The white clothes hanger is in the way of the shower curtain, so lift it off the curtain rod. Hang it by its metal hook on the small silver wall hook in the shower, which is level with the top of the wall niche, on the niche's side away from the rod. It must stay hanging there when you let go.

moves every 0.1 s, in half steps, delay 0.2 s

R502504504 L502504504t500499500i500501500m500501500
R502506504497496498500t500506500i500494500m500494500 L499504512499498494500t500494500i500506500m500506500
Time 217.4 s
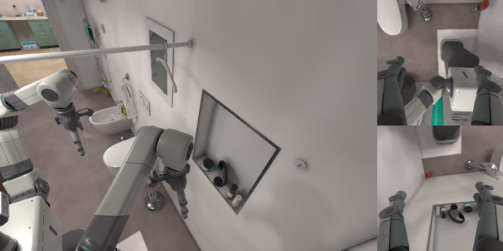C541 R500639322500600500450500587126t500425646i512574647m488574647e452627253 L399639376500600500549500413126t500575645i512426647m488426647e317627386

R501510506493488492500t500512500i500489500m500489500 L493506522500494487500t500488500i500512500m500512500
R498516509489476484500t500511500i500489500m500489500 L487508536500488477500t500489500i500511500m500511500
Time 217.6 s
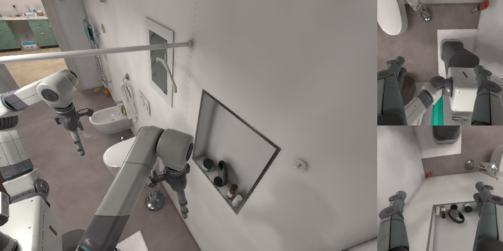C541 R500639322500600500450500587126t500425646i512573647m488573647e452627253 L399639376500600500550500413126t500574646i512427647m488427647e317627386

R497522510483462477500t500509499i500490499m500490499 L482510549500484467500t500491500i500511500m500511500
R499526514479452471500t500507500i500489500m500489500e483486482 L480510555499482462500t500493500i500511500m500511500
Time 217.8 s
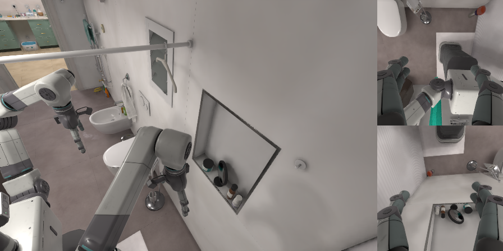C541 R501641322504600497445504584114t500434646i512565647m488565647e452627253 L398639378507600500552497415114t500566646i512435647m488435647e315629388

R504528518480446467500t500506500i500489500m500489500e480482477 L481508554499482462500t500494500i500511500m500511500
R508526522481444465500t500506500i500488500m500488500e482484471 L484506551499482462500t500494500i500511500m500511500
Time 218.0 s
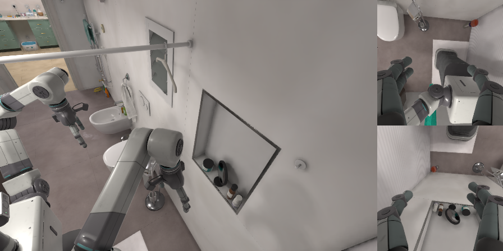C541 R501643322514599492434516573102t500439646i512559647m488559647e451626252 L397640383520598501557490418102t500561646i512441647m488441647e309634391

R512526524483442464500t500506500i500489500m500489500e487486467 L488504549501482460500t500494500i500511500m500511500
R514522531487442462500t500507500i500489500m500489500e505496461 L490500548501482460500t500493500i500511500m500511500
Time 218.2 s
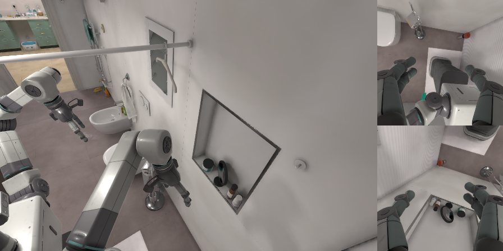C541 R501645324529595489423530557092t500443646i512552647m488552647e449624250 L395640389534594503560481422091t500557646i512448647m488448647e302641395

R516518535489442461500t500508500i500488500m500488500e533512455 L491498551499482462500t500492500i500511500m500511500
R517514541492444461500t500509500i500488500m500488500e544522456 L495496552498482463500t500491500i500512500m500512500
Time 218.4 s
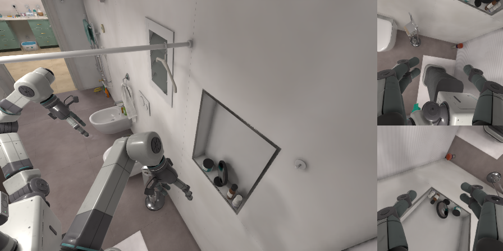C541 R503647327544589491418544536081t500447646i512545647m488545647e448623247 L393640394548588505561471426081t500553646i512455647m488455647e297650399

R517512546495442461500t500509500i500488500m500488500e546526457 L500492553498482460500t500491500i500512500m500512500
R516508551498444458500t500509500i500489500m500489500e535522459 L505490555495484461500t500491500i500512500m500512500
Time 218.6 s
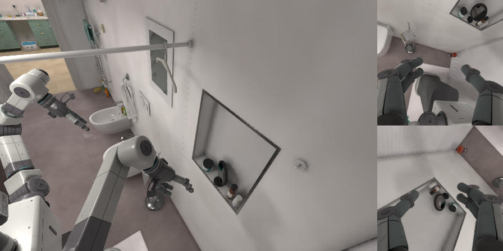C541 R504649331557582499419557517069t500452646i512538647m488538647e452624242 L392639400559580508561462431070t500548646i512462647m488462647e294659403

R514502554500444457500t500509500i500495500m500495500e523516460 L513486555492488461500t500491500i500506500m500506500
R510498559500444457500t500512500i500496500m500496500e519514462 L520482559489492461500t500489500i500504500m500504500
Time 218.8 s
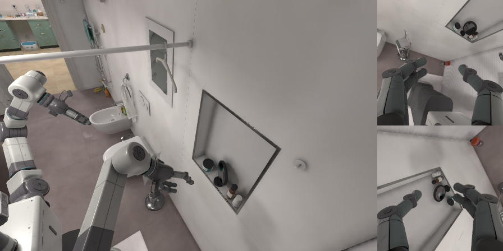C541 R506649336568573511427568499057t500457646i512531647m488531647e457627238 L393638405570570512559452435057t500543646i512469647m488469647e294668408

R508494562503444457500t500512500e520516465 L529480560485494461500t500488500
R507492566503444457500t500504499i500495499m500495499e522520469 L540482559482498461500t500496499i500505499m500505499
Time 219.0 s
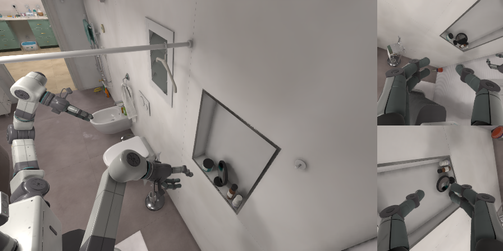C541 R507649343575561526441579486048t500463646i512527647m488527647e460629234 L394636411579560512553442439047t500537646i512473647m488473647e296677413

R507488566503446460500t500513496i500488497m500488497e527524475 L547484554483504464500t500487496i500512497m500512497
R506482568506444459500t500503499i500498499m500498499e530528481 L551484552481508462500t500497499i500502499m500502499
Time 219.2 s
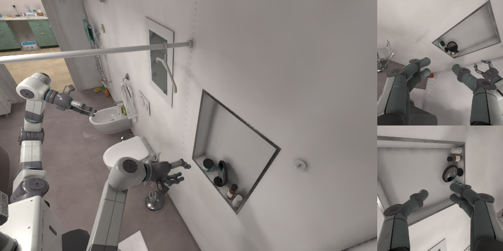C541 R508647350577548543459588476039t500470646i512526647m488526647e462631231 L398633417587548510545430444039t500530646i512474647m488474647e302686418

R503476568506444459500t500510498i500495499m500495499 L555484550481510462500t500490498i500504499m500504499
R502470570508444461500t500498502i500506502m500506502 L557486547480510464500t500502501i500494501m500494501
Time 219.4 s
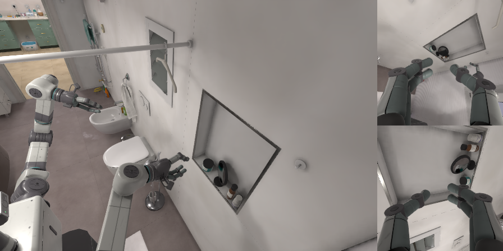C541 R508645357573536558478593470027t500475644i512520645m488520645e465634229 L403630423593536505533421448027t500525644i512481645m488481645e308694422

R502462570509442462500i500505501m500505501 L557484544478510463500t500503501
R503458565509442462500i500505501m500505501 L561482539477508464500i500495501m500495501
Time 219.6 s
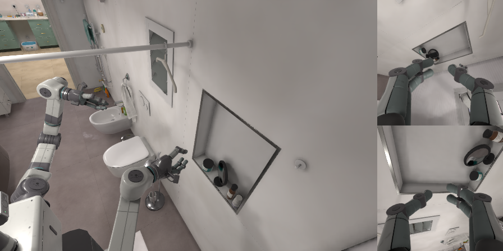C541 R507642365564525573498595469024t500478644i512519645m488519645e469637227 L409628428597523499520414453024t500522644i512480645m488480645e315701425

R502454562512442461500 L563478536477506467500t500502501
R502450552515446461500t500499500 L560472534476504472500e547512508
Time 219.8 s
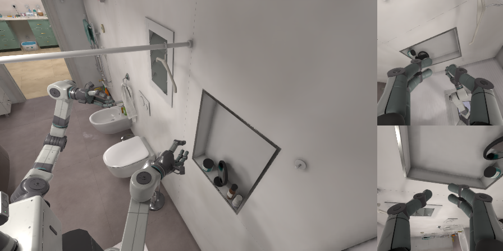C541 R507637373549514586518595474031t500475645i512524646m488524646e473642228 L415625432599509494506408460031t500525645i512477646m488477646e320706426

R504448541521450460500 L558468533476500476500e551500509
R507452531527458462500 L558462533473498482500
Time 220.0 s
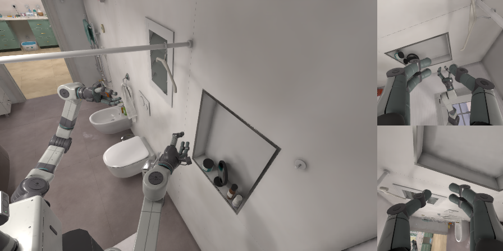C541 R506632379532505595536592483033t500475646i512525646m488525646e477647230 L422622436600498492495405468034t500526645i512475646m488475646e325709427

R512460520530472468500 L554460532474494488500
R518462506534492479500 L550458534476492492500
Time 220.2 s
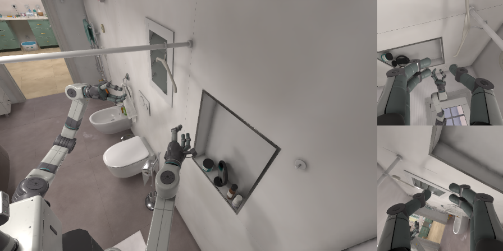C541 R505625383514494599551586498033t500474646i512525647m488525647e481654234 L428618439599489492487403477034t500526645i512475646m488475646e331710428

R523464493538512494500 L546454536476488494500
R534468479538528509500 L543452536476486499500
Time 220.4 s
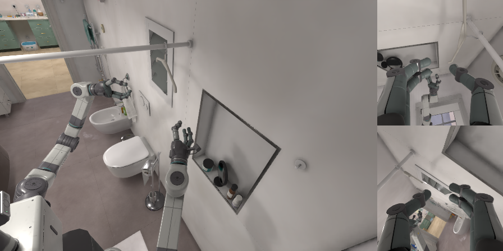C541 R506621385504482598560579512033t500474646i512525647m488525647e486664239 L434613443599484496484402486034t500526645i512475646m488475646e336707429

R541474466537536524500 L539450538478484503500
R547480456534540534500 L537450541477482507500
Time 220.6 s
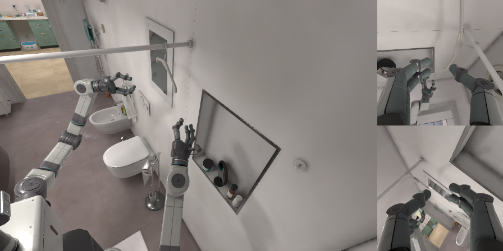C541 R508617384510469595562576518033t500474646i512525647m488525647e490678244 L439607446599483501483402494034t500526645i512475646m488475646e340703430

R548484448534542541500 L534446541475480509500
R547484443531540545500 L531444542475476509500
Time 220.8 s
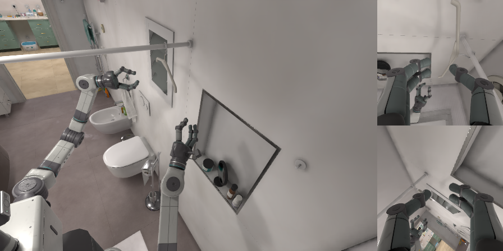C541 R512613379526459588557580520033t500474646i512525647m488525647e491692250 L443602451599485508485401501034t500526645i512475646m488475646e346697430

R545488442528538549500 L527446541474472510500
R547486433524536554500 L520452536475474509500
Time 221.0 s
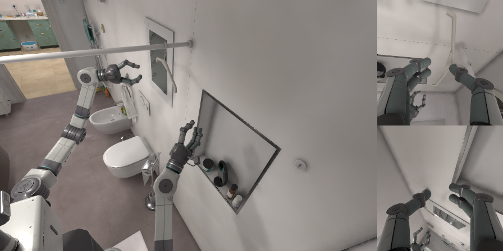C541 R517611373544455578548585521033t500474646i512525647m488525647e489701256 L446595455598489516488401509034t500526645i512475646m488475646e351689429

R549486424520532559500e488472539 L515462527479478507500
R549486421511526561500e491456528 L509480517488486506500
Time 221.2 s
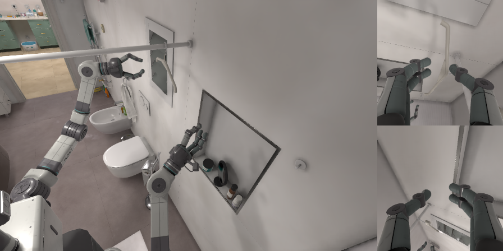C541 R522610366562458566536590524033t500474646i512525647m488525647e488704261 L449589459596495527490402518034t500526645i512475646m488475646e356680427

R544490423501518561500e494442518 L504494508
R533494437496510550500
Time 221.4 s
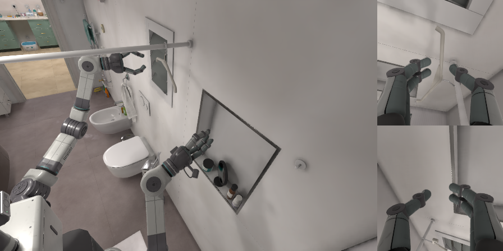C541 R527608357576469557519594527033t500474646i512525647m488525647e487702264 L450585462594499533491403523034t500526645i512475646m488475646e359673425

R522496456496504538500 L502506504500498500500
R512500479497502520500
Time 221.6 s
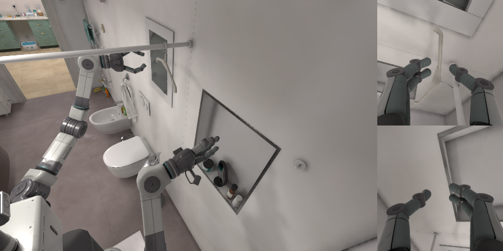C541 R532606348584485553501597526033t500474646i512525647m488525647e486697266 L450585462594500535492403524034t500526645i512475646m488475646e360671424

R505502494498502509500
L503504502
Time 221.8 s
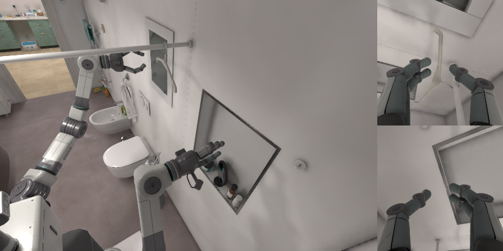C541 R533606344585495552490596525033t500474646i512525647m488525647e486692266 L450585462594500535491403524034t500526645i512475646m488475646e360671424

hold
R503504502
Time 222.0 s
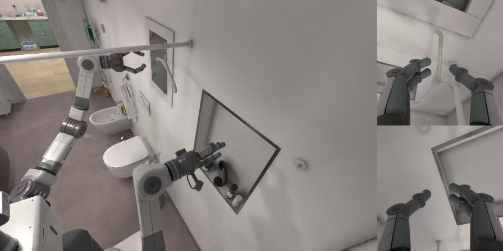C541 R534606344586497552488596525033t500474646i512525647m488525647e486691266 L450585462594500535491403524034t500526645i512475646m488475646e360671424

hold
R503504502
R505506504 L502506504
R506508505 L504508505
hold
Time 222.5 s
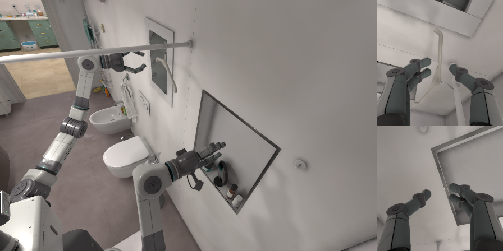C541 R534606344586497551488596525033t500474646i512525647m488525647e486691266 L450585462594500535491403524034t500526645i512475646m488475646e360671424

hold
hold
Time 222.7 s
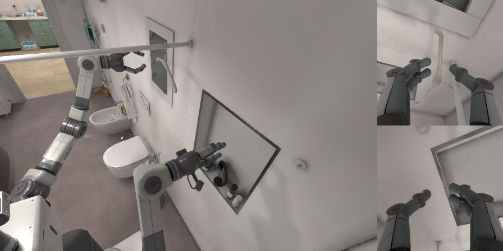C541 R534607344586497551488596525033t500474646i512525647m488525647e486691266 L450585463594500535491403524034t500526645i512475646m488475646e360671424

L515504504t500498500i500501500m500501500
L531502509t500497499
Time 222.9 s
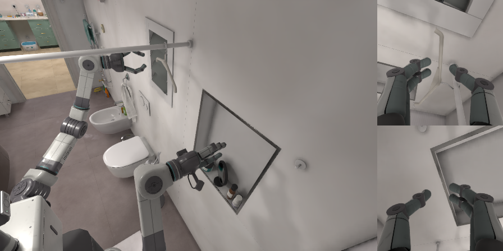C541 R534607344586497551488596525033t500474646i512525647m488525647e486691266 L451586463594500535491403524034t500526645i512475646m488475646e360671424

L553502516500502500500t500489497i500508498m500508498
L567502522t500499500i500500501m500500501
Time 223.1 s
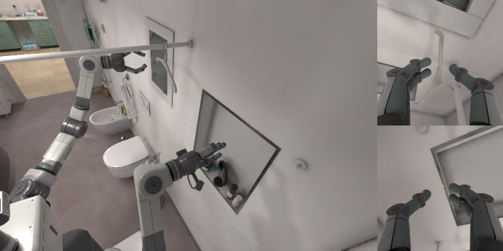C541 R534607344586497551488596525033t500474646i512525647m488525647e486691266 L451585463594500535491403524033t500526645i512475646m488475646e361671424

L568504523t500492498i500506499m500506499
L558502520t500503502i500499501m500499501
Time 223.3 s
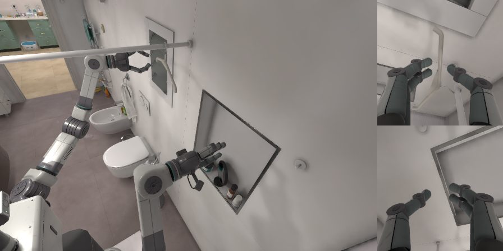C541 R534607344586497551488596525033t500474646i512525647m488525647e486691266 L458585465594500534492403524024t500520644i512479646m488479646e364669423

L539502515
L524504511
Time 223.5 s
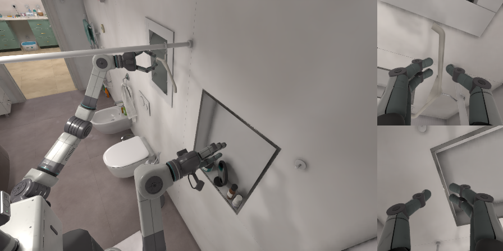C541 R535607344586498551488596525033t500474646i512525647m488525647e486691266 L465585467594501534492403524021t500518644i512480646m488480646e369666420

L511504506
L504504505t500501500
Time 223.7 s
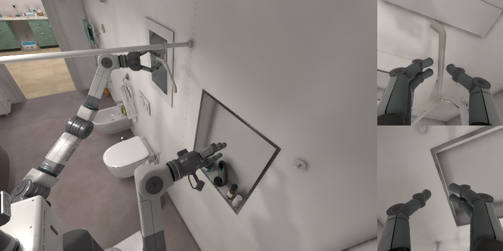C541 R535607344586498551488596525033t500474646i512525647m488525647e486691266 L469585468594501534492403524024t500521645i512479646m488479646e372664418

R500502503
hold
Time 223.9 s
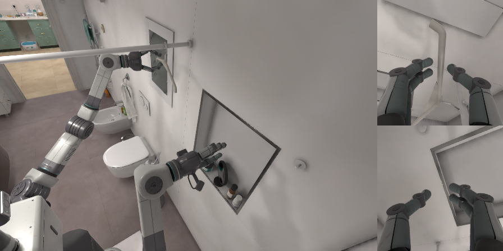C541 R534607344586497551488596525033t500474646i512525647m488525647e486691266 L470585468594500534491403524026t500522646i512479647m488479647e373664418

Lt500496500i500503500m500503500
Lt500494500i500505500m500505500
L499506502i500505500m500505500
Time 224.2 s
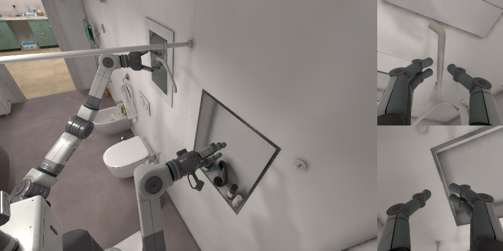C541 R534607344586497551488596525033t500474646i512525647m488525647e486691266 L470585469594500534491403524027t500523646i512479647m488479647e373664418

Lt500494500i500505500m500505500
Lt500495500i500505500m500505500
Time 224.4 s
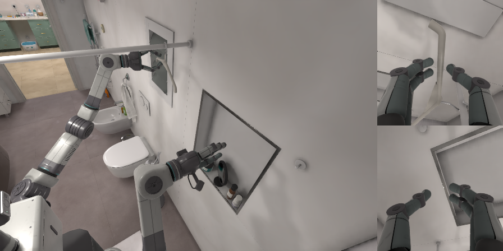C541 R534607344586498551488596525033t500474646i512525647m488525647e486691266 L470585469594500534491403524021t500519646i512481647m488481647e373664418

Lt500495500i500505500m500505500
Lt500494500i500505500m500505500
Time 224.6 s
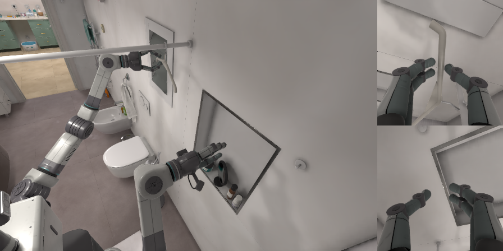C541 R534607344586498551488596525033t500474646i512525647m488525647e486691266 L470585469594500534491403524015t500516646i512484647m488484647e373664418

Lt500499500i500501500m500502500
Lt500493497i500506498m500505498
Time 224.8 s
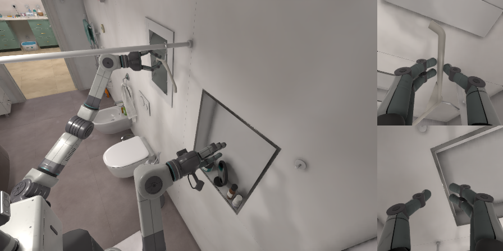C541 R534607344586498551488596525033t500474646i512525647m488525647e486691266 L470585469594500534491403524010t500514646i512486647m488486647e373664418

Lt500486493i500511495m500511495
Lt500480489i500515493m500515493
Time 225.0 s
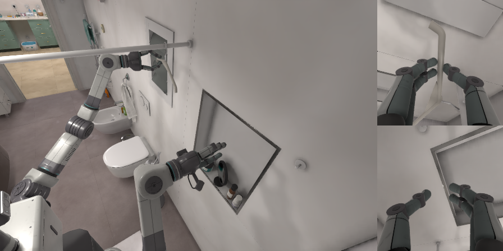C541 R534607344586498551488596525033t500474646i512525647m488525647e486691266 L470585469594500534491403524009t500513647i512487647m488487647e373664418

Lt500481490
Li500515494m500515494
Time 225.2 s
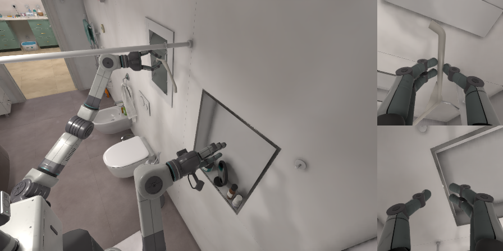C541 R534607344586498551488596525033t500474646i512525647m488525647e486691266 L470585469594500534491403524007t500512646i512487647m488488647e373664418

L502502501
L501492498
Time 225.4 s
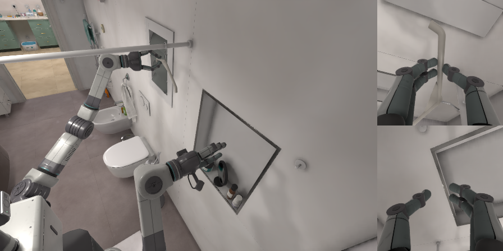C541 R534607344586498551488596525033t500474646i512525647m488525647e486691266 L470585468594500534491403524006t500511645i512488646m488488646e373664418

L505480494
L508474486
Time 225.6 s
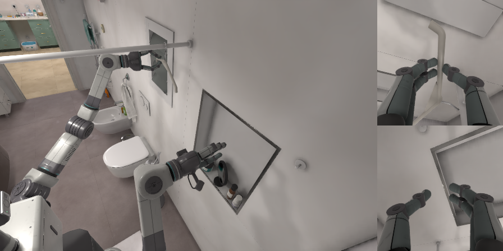C541 R534607344586498551488596525033t500474646i512525647m488525647e486691266 L470585468594500534491403524006t500511645i512488647m488488646e373664418

L510474477
L512482471
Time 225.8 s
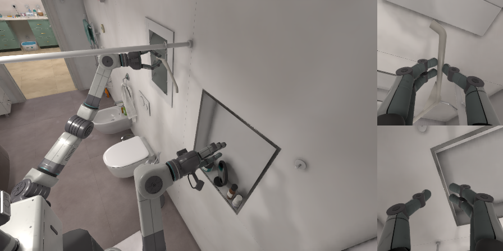C541 R534607344586498551488596525033t500474646i512525647m488525647e486691266 L470583468594500534492403524006t500511645i512488647m488488647e373661416

L516496467498500499500
L529518462496502499500
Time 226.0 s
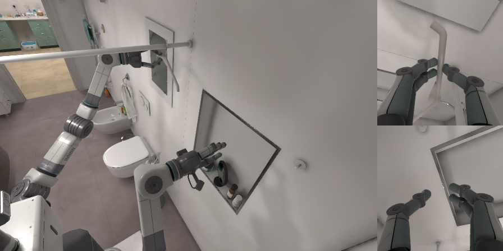C541 R534607344586498551488596525033t500474646i512525647m488525647e486691266 L471579465594500534492403524006t500511645i512488646m488487647e375658414

L546538457
L561550451496500499500
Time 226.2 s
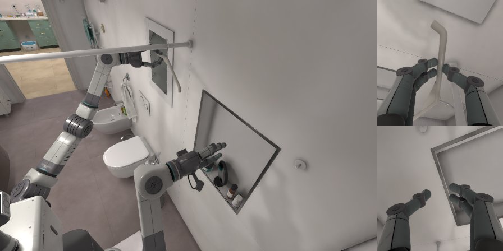C541 R534607344586497551488596525033t500474646i512525647m488525647e486691266 L473578461594500534491403524006t500511645i512488646m488487647e375658414

L570552443
L572544434499498502500
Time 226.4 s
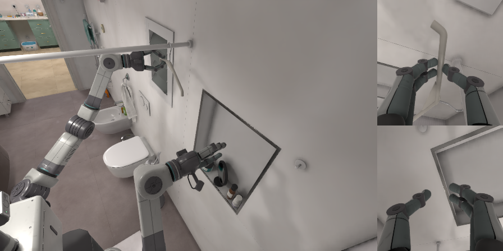C541 R534606344586497551488596525033t500474646i512525647m488525647e486691266 L477581456594501534491404525006t500511645i512488646m488487647e376661415

L570534426500496500500t500482491m500516492
L571526418500494500500e538496477
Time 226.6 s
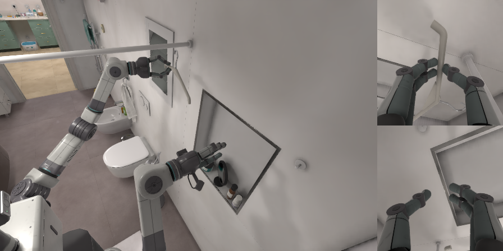C541 R534607344586498551488596525033t500474646i512525647m488525647e486691266 L485587450594501534491404526006t500511645i512488646m488487647e378665416

L570526420500492500500e542492472
L568526419500492500500e546490467
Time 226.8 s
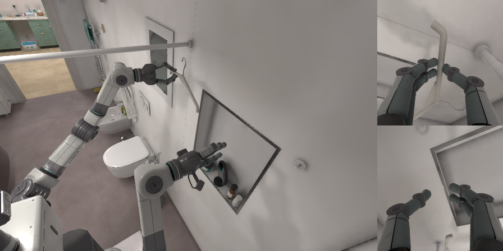C541 R535607344586498551488596525033t500474646i512525647m488525647e486691266 L492590442593501536491404526006t500511645i512488646m488487647e381666415

L567526420500492500500e544486463
L567528420500492500500
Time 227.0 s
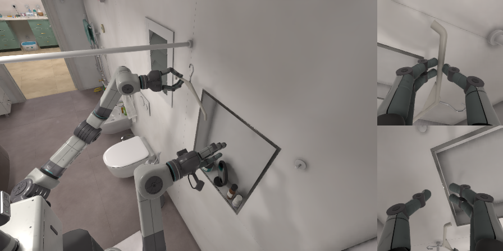C541 R534607344586498551488596525033t500474646i512525647m488525647e486691266 L498592435593501537490404526006t500511645i512488646m488487646e386666412

L563528419500492500500
L561530415500494500500
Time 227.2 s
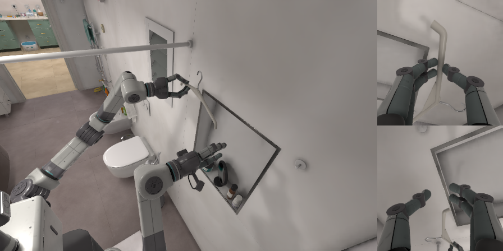C541 R535607344586498551488596525033t500474646i512525647m488525647e486691266 L507595424591501541489404525006t500511645i512488646m488487646e390665409

L557528417500494500500
L553530419498494499500e534478450
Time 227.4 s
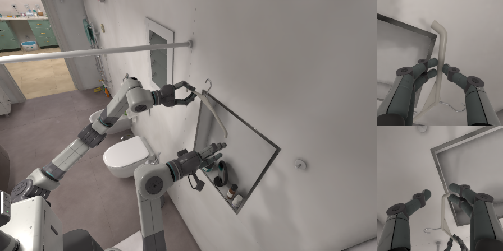C541 R535607344586498551488596525033t500474646i512525647m488525647e486691266 L515598415590501544489404525006t500511645i512488646m488487646e395664404

L547530423498494499500e525476451
L535526441e516472459
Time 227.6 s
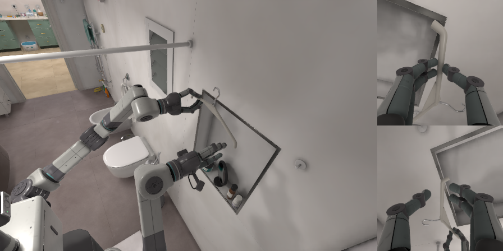C541 R535607344586498551488596525033t500474646i512525647m488525647e486691266 L521601406589500546488404524006t500511645i512488646m488487646e399663399

L521518463500498500500e508474471
L509510489e503484482
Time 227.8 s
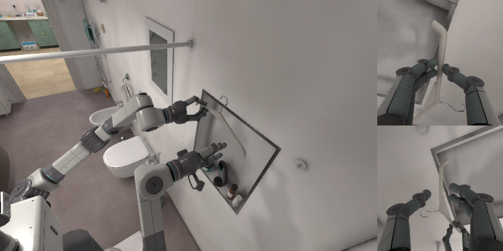C541 R535607344586498551488596525033t500474646i512525647m488525647e486691266 L526604397588500548487404524006t500511645i512488646m488487646e402660395

hold
hold
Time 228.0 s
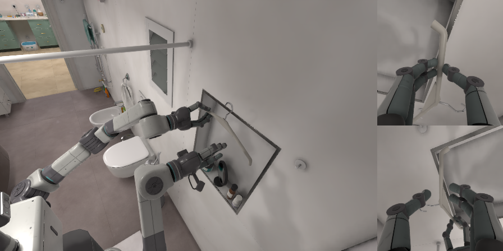C541 R535607344586498551488596525033t500474646i512525647m488525647e486691266 L529606392587500549487404524006t500511645i512488646m488487646e403658392

hold
L499502502
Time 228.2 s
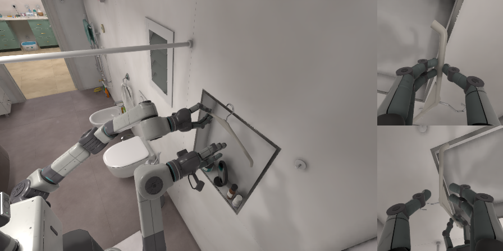C541 R534607344586498551488596525033t500474646i512525647m488525647e486691266 L529606392587500549487404524006t500511645i512488646m488487646e403657391

hold
hold
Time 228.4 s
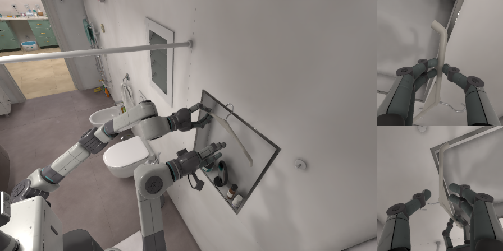C541 R534607344586498551488596525033t500474646i512525647m488525647e486691266 L529606392587500549487404524006t500511645i512488646m488487646e403657392

L496502502
hold
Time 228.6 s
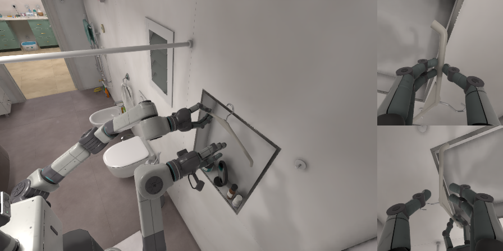C541 R535607344586498551488596525033t500474646i512525647m488525647e486691266 L529606392587500548487404524006t500511645i512488646m488487646e403657391

hold
L499502504
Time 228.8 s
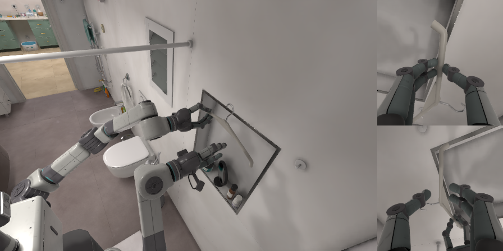C541 R535607344586498551488596525033t500474646i512525647m488525647e486691266 L529606391587500548487404524006t500511645i512488646m488487646e403657392

hold
R505504506501500498500t500501500i500499500m500499500
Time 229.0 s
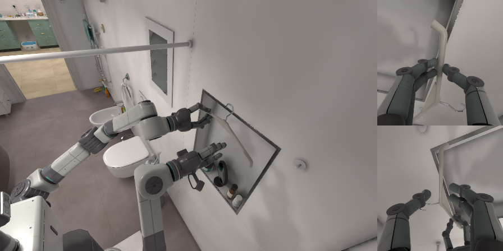C541 R534607344586498551488596525033t500474646i512525647m488525647e486691266 L529606391587500548487404524006t500511645i512488646m488487646e403657392

R516506512504502498500t500507498i500495499m500495499
R534510521507504498500t500502500i500498500m500498500
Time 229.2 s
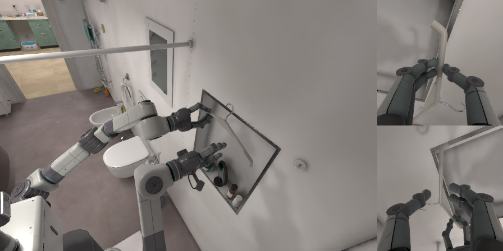C541 R535607344586497551488596525033t500474646i512525647m488525647e486691266 L529606391587500548487404524006t500511645i512488646m488487646e403657392

R551512529510506497500t500506499i500496499m500496499
R557512534510506497500t500512496i500490497m500490497
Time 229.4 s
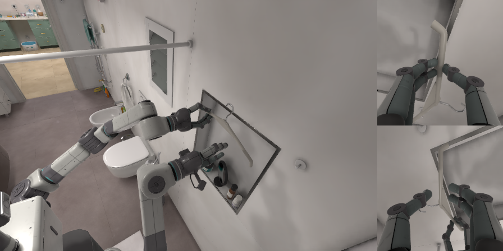C541 R537607345586496551489596527028t500478645i512522646m488522646e486692266 L529606391587500548487404524006t500511645i512488646m488487646e403657392

R551506532507504498500t500502500i500498500m500498500
R539500525t500495501i500503501m500503501
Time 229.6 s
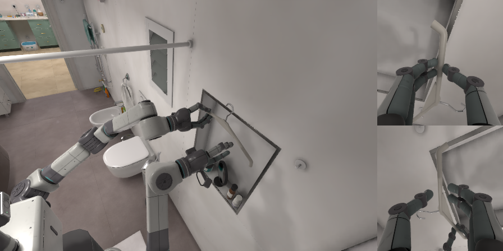C541 R543608348587493548490595531024t500480645i512521646m488521646e485692268 L529606391587500548487404524006t500511645i512488646m488487646e403657392

R528498516t500492503i500505502m500505502
R514500511
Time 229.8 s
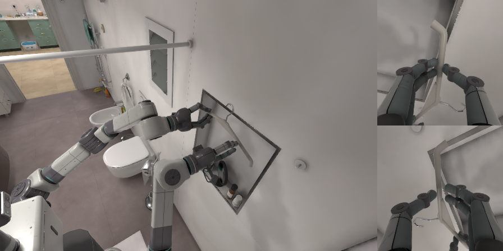C541 R549608351588492547491594533017t500484644i512517645m488517645e484691269 L529606392587500548487404524006t500511645i512488646m488487646e403657392

R504502505
hold
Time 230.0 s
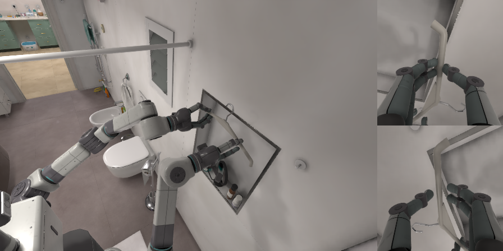C541 R552608352588492547492594533025t500478645i512521646m488521646e484689270 L529606392587500548487404524006t500511645i512488646m488487646e403657392

hold
hold
hold
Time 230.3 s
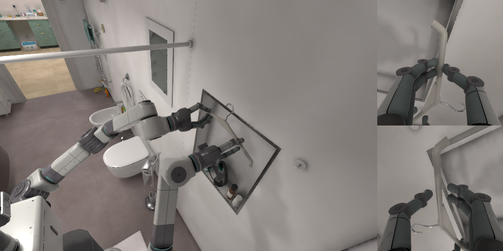C541 R552608353588491547492594533027t500477646i512521647m488521647e484689270 L529606391587500548487404524006t500511645i512488646m488487646e403657392

R496502505
R495502506
hold
R498502503 Lt500483492i500515493m500516493
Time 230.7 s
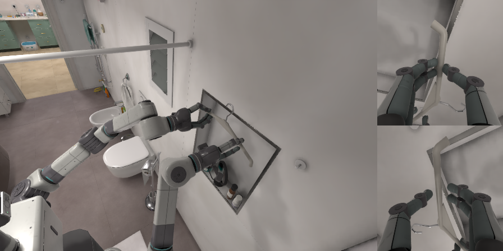C541 R551608353588492547492594533027t500477646i512521647m488521647e484689270 L529606391587500548487404524006t500511645i512488646m488487646e403657392

hold
Rt500502500i500498500m500498500
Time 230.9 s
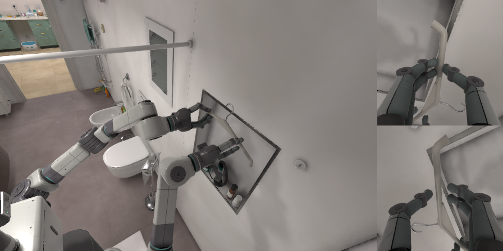C541 R551608353588492547492594533027t500477646i512521647m488521647e484689271 L529606392587500548487404524006t500511645i512488646m488487646e403657392

R500500503t500506500i500495500m500495500
R502500504
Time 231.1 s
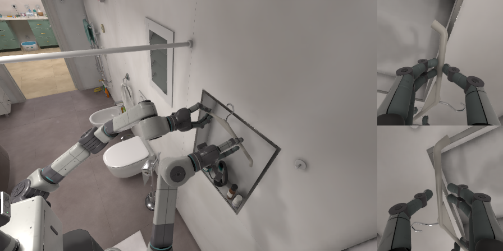C541 R551608353588491547492594533027t500477646i512521647m488521647e484689270 L529606392587500548487404524006t500511645i512488646m488487646e403657392

Rt500506500i500495500m500495500
Rt500506500i500495500m500495500
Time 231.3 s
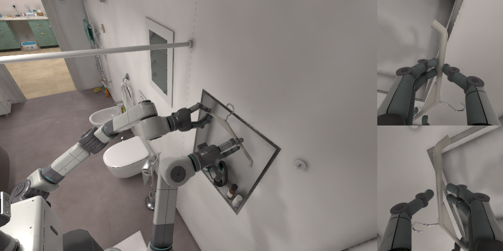C541 R551608353588491547492594533021t500481646i512518647m488518647e484689270 L529606392587500548487404524006t500511645i512488646m488487646e403657392

Rt500506500i500495500m500495500
Rt500506500i500495500m500495500
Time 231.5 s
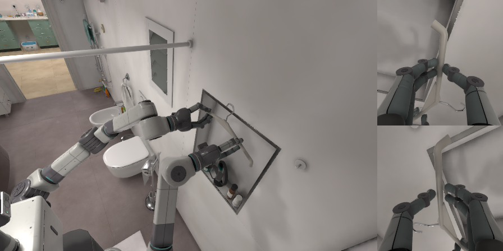C541 R552608353588492547492594533015t500484646i512516647m488516647e484689271 L529606392587500548487404524006t500511645i512488646m488487646e403657392

Rt500501500i500498500m500495500
Rt500506497i500495498m500496498
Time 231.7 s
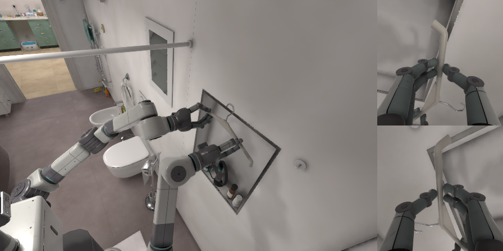C541 R551608353588491547492594533009t500487646i512513647m488513647e484689271 L529606392587500548487404524006t500511645i512488646m488487646e403657392

Rt500514493i500490495m500491495
Rt500520489i500486493m500486493
Ri500486494
hold
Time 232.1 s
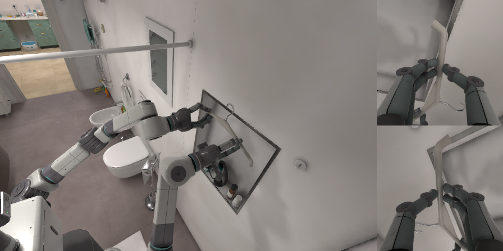C541 R551608353588491547492594533007t500488646i512512646m488512646e484689271 L529606392587500548487404524006t500511645i512488646m488487646e403657392

Rt500518491 Lt500485493i500513494m500514494
Rm500486494 Lt500494498i500506498m500506498
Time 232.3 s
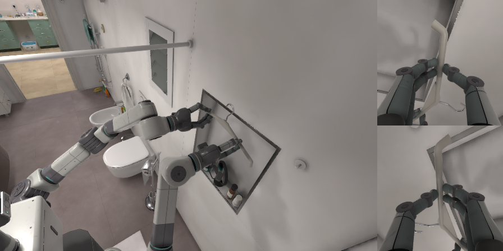C541 R551608353588491547492594533006t500489645i512512646m488512646e484689271 L529606392587500548487404524006t500511645i512488646m488487646e403657392

Lt500501500i500499500m500499500
Lt500501500i500499500m500499500
Lt500501500i500498500m500498500
Lt500502500i500498500m500498500
Lt500505500i500496500m500496500
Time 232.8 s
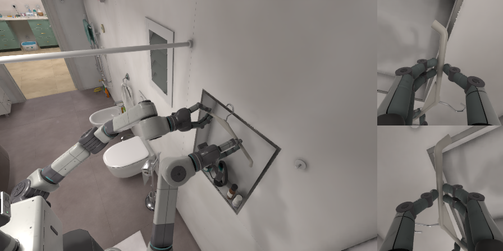C541 R552608353588492547491594533006t500489645i512512646m488512646e484689271 L529606391587500548487404524010t500513646i512487647m488486647e403657392

Lt500511500i500491500m500491500
Lt500512500i500489500m500489500
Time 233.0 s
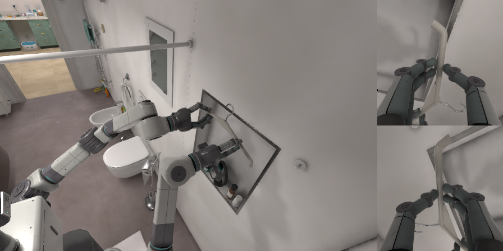C541 R552608353588492547492594533006t500489645i512512646m488512646e484689271 L529606392587500548487404524012t500514646i512485647m488484647e403657392

Lm500493500
Li500496500
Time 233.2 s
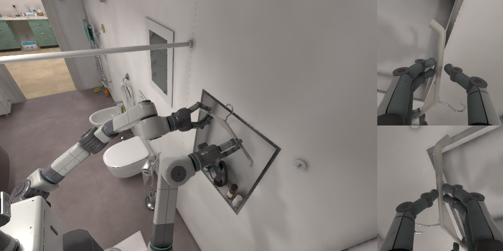C541 R552608353588492547492594533006t500489645i512512646m488512646e484689271 L529606392587500548487404524020t500518646i512482647m488481647e403657392

hold
hold
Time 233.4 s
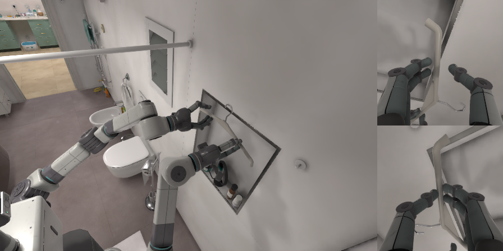C541 R551608353588492547492594533006t500489645i512512646m488512646e484689271 L529606392587500548487404524033t500526646i512475647m488475647e403657392

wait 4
L490504500
L478504493
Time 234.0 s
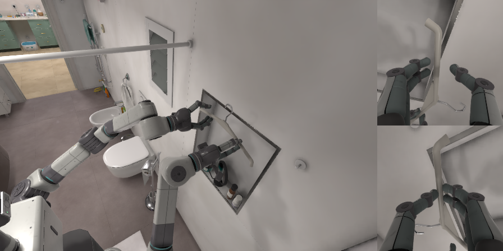C541 R551608353588492547492594533006t500489645i512512646m488512646e484689271 L529606391587500548487404524036t500527646i512474647m488474647e403657392

L459506488
R499500502 L440506486
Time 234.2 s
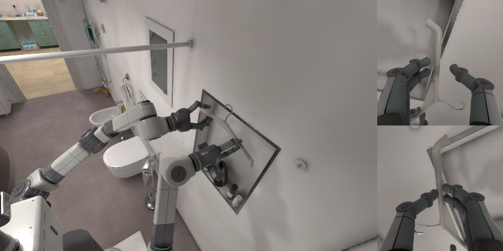C541 R552608353588492547492594533006t500489645i512512646m488512646e484689271 L528606391587500548487404524036t500527646i512474647m488474647e403657392

R506502492 L425510492
R516506479 L422514500
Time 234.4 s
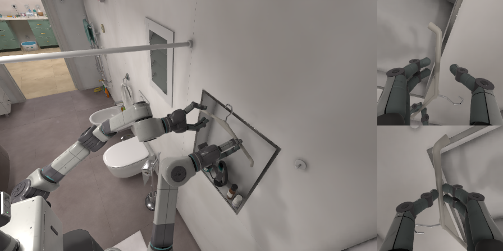C541 R552608353588492547492594533006t500489645i512512646m488512646e484689271 L523606389588500548487404524036t500527646i512474647m488474647e401658395

R535516459500498500500 L425516502500500500500
R551520438 L430514502
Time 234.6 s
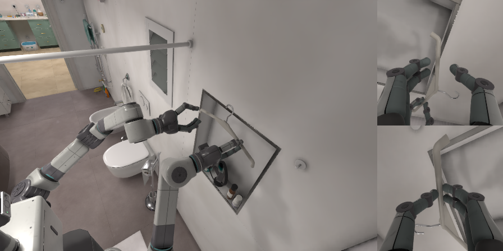C541 R553608352588491547492594533006t500489645i512512646m488512646e484689270 L515607388587500548486404524036t500527646i512474647m488474647e396659400

R562522424500498500500 L446512501
R565524419500498500500e519524449 L463508502
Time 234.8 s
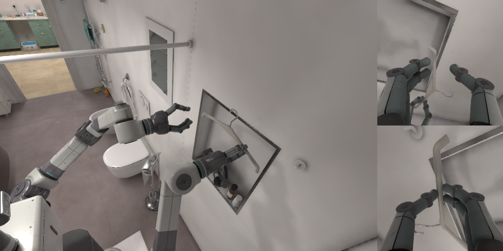C541 R557609346587491548492594532006t500489645i512512646m488512646e486691267 L506609388588499548486404524036t500527646i512474647m488474647e391660405

R565524419500496500500e516522449 L480506502
R566524422
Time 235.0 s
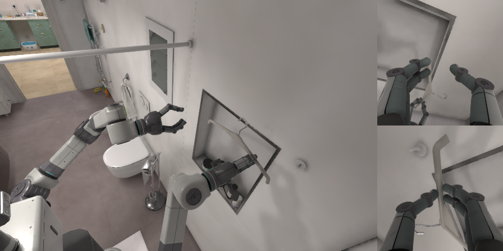C541 R564611337587491548491594532006t500489645i512512646m488512646e488694261 L501609388588499548486404523036t500527646i512474647m488474647e388661409

R566522422500498500500
R563524422497498500500
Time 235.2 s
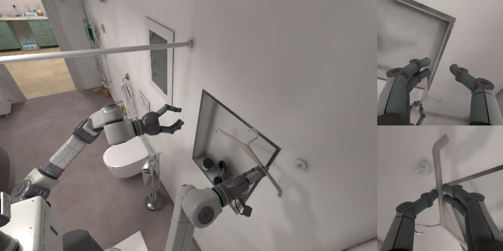C541 R571614328586491550491594532006t500489645i512512646m488512646e490697255 L499610388588500548487404524036t500527646i512474647m488474647e386662410

R562524424497498500500
R560522425500498500500
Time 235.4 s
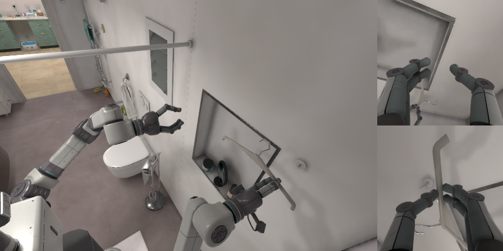C541 R578616319586492550491594532006t500489645i512512646m488512646e491699249 L499610388588500548487404524036t500527646i512474647m488474647e386662410

R546518444500498500500
R532512462
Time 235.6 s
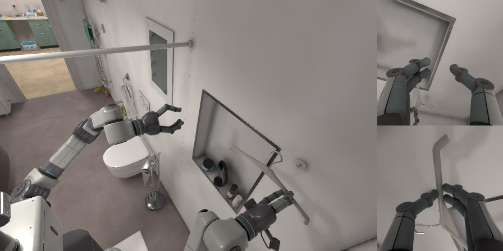C541 R585618311586492551490595531006t500489645i512512646m488512646e492700243 L499610388588500548487404524036t500527646i512474647m488474647e386662410

R514506485t500517492i500486494m500484493
L498504506
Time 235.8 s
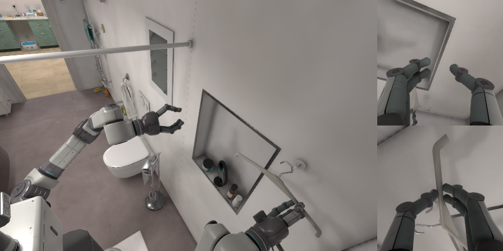C541 R589620305585492552490595531006t500489645i512512646m488512646e493700238 L499610388588500548487404524036t500527646i512474647m488474647e386662410

R499502504
hold
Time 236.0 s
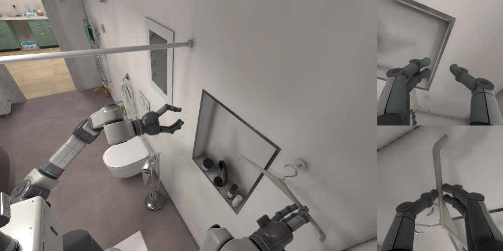C541 R591620303585492552490595531006t500489645i512512646m488512646e493700237 L499610388588500548487404524036t500527646i512474647m488474647e386662410

hold
hold
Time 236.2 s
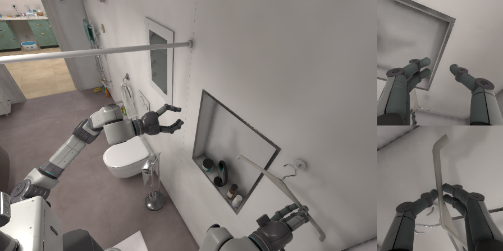C541 R590620303585492552490595531006t500489645i512512646m488512646e493700237 L499610388588500548487404524036t500527646i512474647m488474647e386662410

hold
R500502503 L501504506
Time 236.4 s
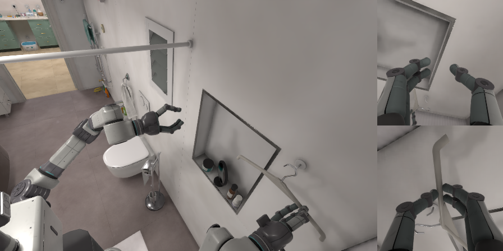C541 R591620303585492552490595531006t500489645i512512646m488512646e493700237 L499610388588500548487404524036t500527646i512474647m488474647e386662410

hold
R500502503
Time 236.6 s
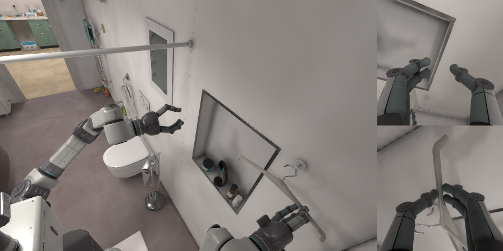C541 R591620303585492552490595531006t500489645i512512646m488512646e493700237 L499610388588500548487404524036t500527646i512474647m488474647e386662410

hold
hold
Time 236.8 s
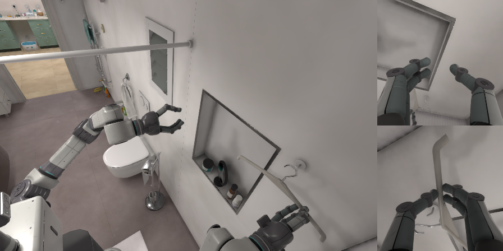C541 R591620303585492552490595531006t500489645i512512646m488512646e493700237 L499610388587500548487404524036t500527646i512474647m488474647e386662410

R512502507
R525500510500500503500
R535498514
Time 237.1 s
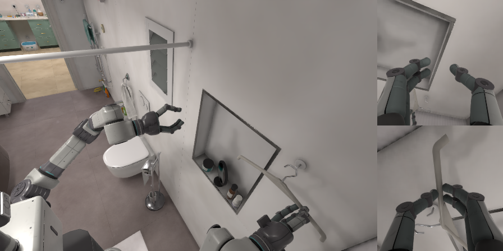C541 R591620303585492552490595531006t500489645i512512646m488512646e493700237 L499610388587500548487404524036t500527646i512474647m488474647e386662410

R538496517
R540500521499502502500
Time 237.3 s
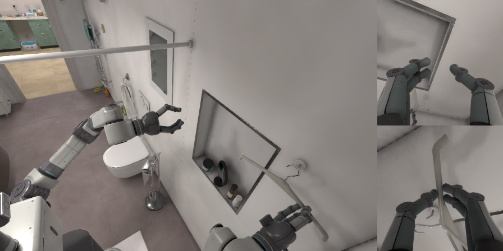C541 R594620303585493552489595531006t500489645i512512646m488512646e493698238 L499610388587500548487404524036t500527646i512474647m488474647e386662410

R534504524
R520518526500500500500
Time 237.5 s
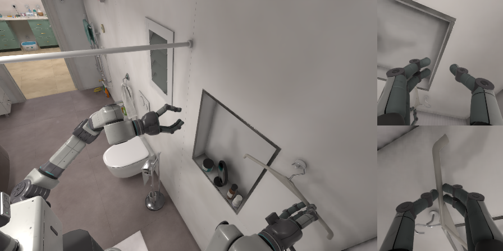C541 R598620305585493552489594531006t500489645i512512646m488512646e492695241 L499610388587500548487404524036t500527646i512474647m488474647e386662410

R506532522e499516514
R499538517 L500502503
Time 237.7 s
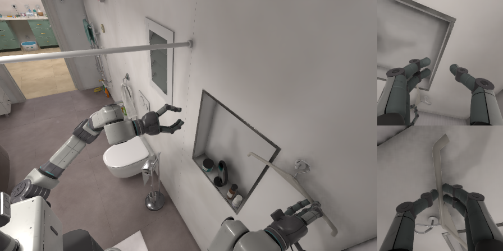C541 R602620307586494551488595530006t500489645i512512646m488512646e492691244 L500610388587500548487404524036t500527646i512474647m488474647e386662410

R496534512
R495528509
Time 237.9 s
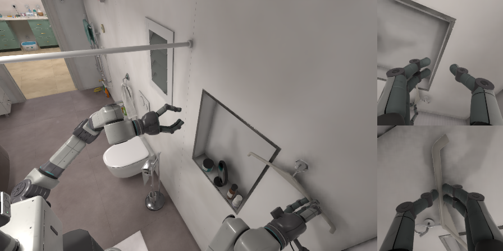C541 R603623309586494551489595530006t500489645i512512646m488512646e492693246 L499610388587500548487404524036t500527646i512474647m488474647e386662410

R495522506
R498512503
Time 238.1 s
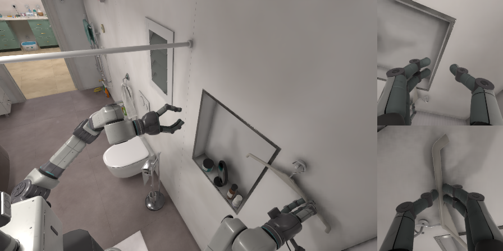C541 R603626310586494551489595530006t500489645i512512646m488512646e492696246 L500610388587500548487404524036t500527646i512474647m488474647e386662410

hold
R500504503
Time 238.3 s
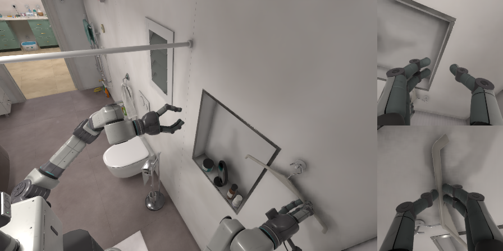C541 R602629311586494551489595531006t500489645i512512646m488512646e492698245 L500610388588500548487404524036t500527646i512474647m488474647e386662410

hold
Rt500513494i500489496m500488495
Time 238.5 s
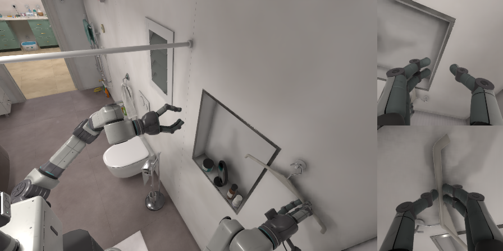C541 R602629311586493551489595531006t500489645i512512646m488512646e492699245 L499610388587500548487404524036t500527646i512474647m488474647e386662410

Rt500504499i500496499m500496499
Rt500499500i500501500m500501500
Rt500499500i500501500m500501500
Rt500499499i500502499m500502499
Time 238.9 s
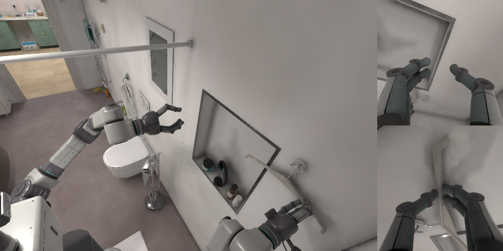C541 R602629311586494551489595531007t500488645i512512646m488512646e492699245 L500610388587500548487404524036t500527646i512474647m488474647e386662410

Rt500498500i500502500m500502500
Rt500494500i500506500m500506500
Rt500488500i500511501m500511501
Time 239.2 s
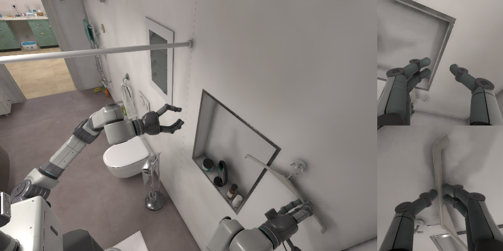C541 R602629311586494551489594531010t500486646i512513646m488514646e492699245 L500610388588500548487404524036t500527646i512474647m488474647e386662410

Rm500509500
Ri500506500m500506500
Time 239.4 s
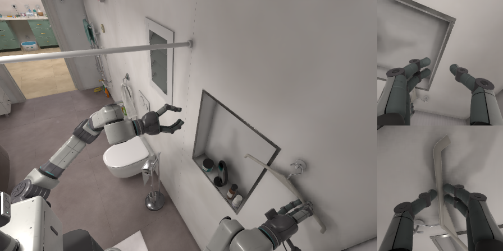C541 R602629311586494551489594531012t500485645i512514646m488515646e492699245 L500610388588500548487404524036t500527646i512474647m488474647e386662410

hold
hold
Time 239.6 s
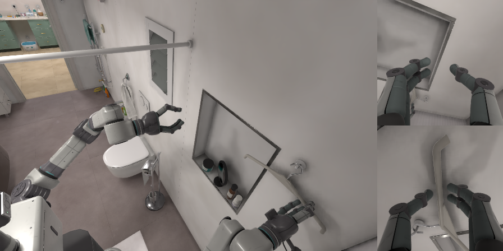C541 R602629311586494551489594531029t500476646i512522647m488522647e492699245 L500610388588500548487404524036t500527646i512474647m488474647e386662410

hold
hold
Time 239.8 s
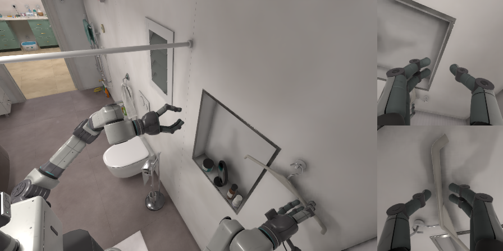C541 R602629311586494551489594531033t500474645i512524647m488524647e492699245 L500610388588500548487404524036t500527646i512474647m488474647e386662410

hold
hold
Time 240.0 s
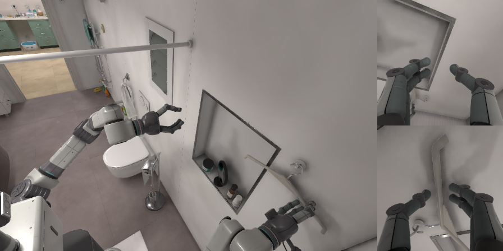C541 R602629311586494551489594531034t500474645i512525647m488525647e492699245 L500610388588500548487404524036t500527646i512474647m488474647e386662410

R498502503
R488504496
R473506486
R450506479
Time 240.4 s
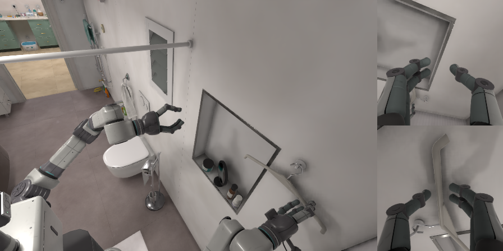C541 R602629311586494551489594531034t500474645i512525647m488525647e492699245 L500610388588500548487404524036t500527646i512474647m488474647e386662410

R432506473
R422506473
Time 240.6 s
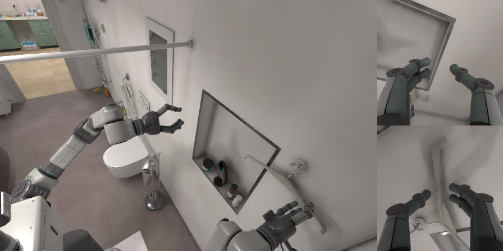C541 R599630309586494551489595531034t500474645i512525647m488525647e492701242 L500610388588500548487404524036t500527646i512474647m488474647e386662410

R426506478
R439504483e495524474
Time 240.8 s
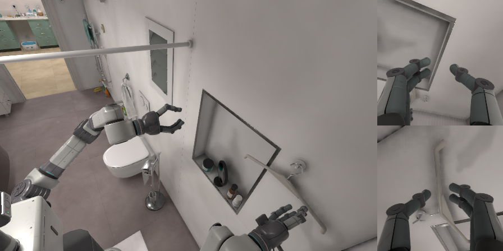C541 R592630306586493551489594531034t500474645i512525647m488525647e492706237 L500610388588500548487404524036t500527646i512474647m488474647e386662410

R459504491
R481504498
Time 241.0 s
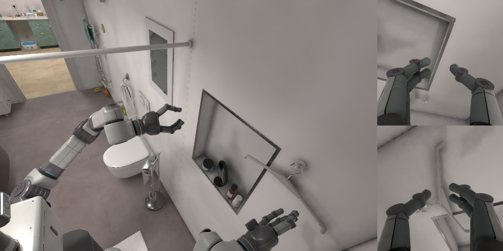C541 R584630303586493551489594531034t500474645i512525647m488525647e492710232 L500610388588500548487404524036t500527646i512474647m488474647e386662410

hold
hold
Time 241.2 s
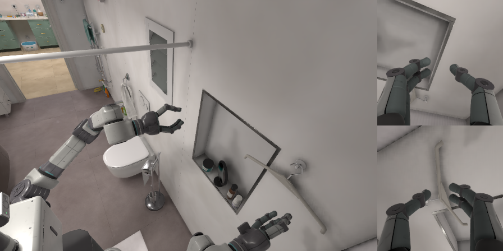C541 R579630301586493551489594531034t500474645i512525647m488525647e491713231 L499609388588500548487404524036t500527646i512474647m488474647e386662410

hold
hold
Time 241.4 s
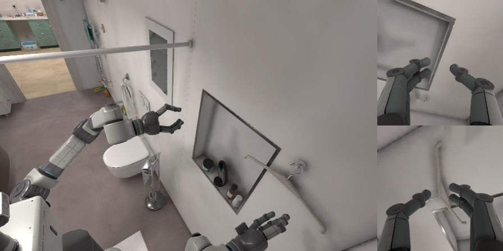C541 R578631301586493551489594531034t500474645i512525647m488525647e491713230 L499610388588500548487404524036t500527646i512474647m488474647e386662410

R499502504
hold
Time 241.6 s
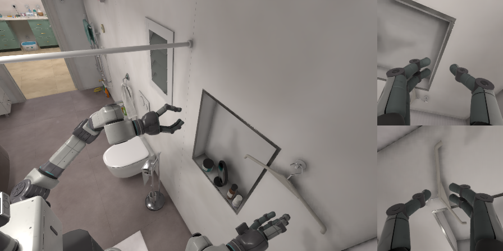C541 R579631301586494551489594531034t500474645i512525647m488525647e491713230 L499610388588500548487404524036t500527646i512474647m488474647e386662410

R498502506
hold
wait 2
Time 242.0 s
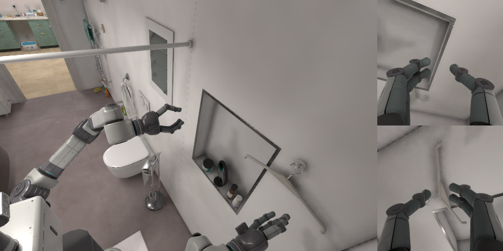C541 R578631301586494551489594531034t500474645i512525647m488525647e491713230 L499610388588500548487404524036t500527646i512474647m488474647e386662410

hold
hold
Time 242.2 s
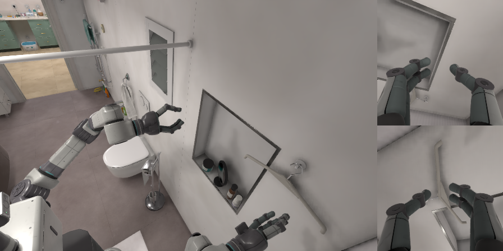C541 R578631301586494551489594531034t500474645i512525647m488525647e491713230 L499610388588500548487404524036t500527646i512474647m488474647e386662410

hold
hold
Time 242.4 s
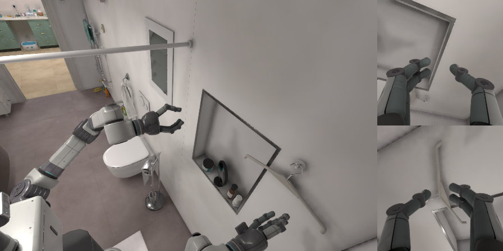C541 R578631301586494551489594531034t500474645i512525647m488525647e491713230 L499610388587500548487404524036t500527646i512474647m488474647e386662410

hold
hold
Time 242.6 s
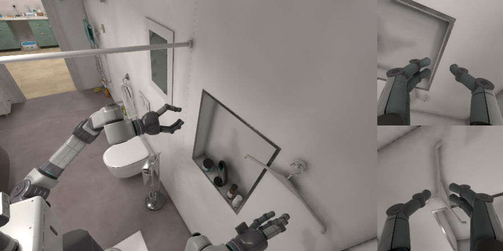C541 R578631301586494551489594531034t500474645i512525647m488525647e491713230 L499610388587500548487404524036t500527646i512474647m488474647e386662410

hold
hold
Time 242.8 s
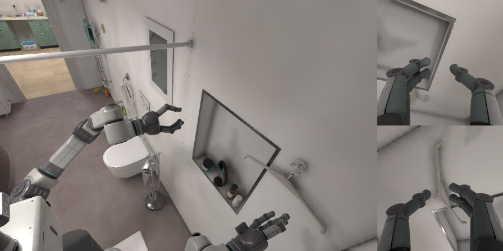C541 R578631301586494551489594531034t500474645i512525647m488525647e491713230 L499610388587500548487404524036t500527646i512474647m488474647e386662410

done
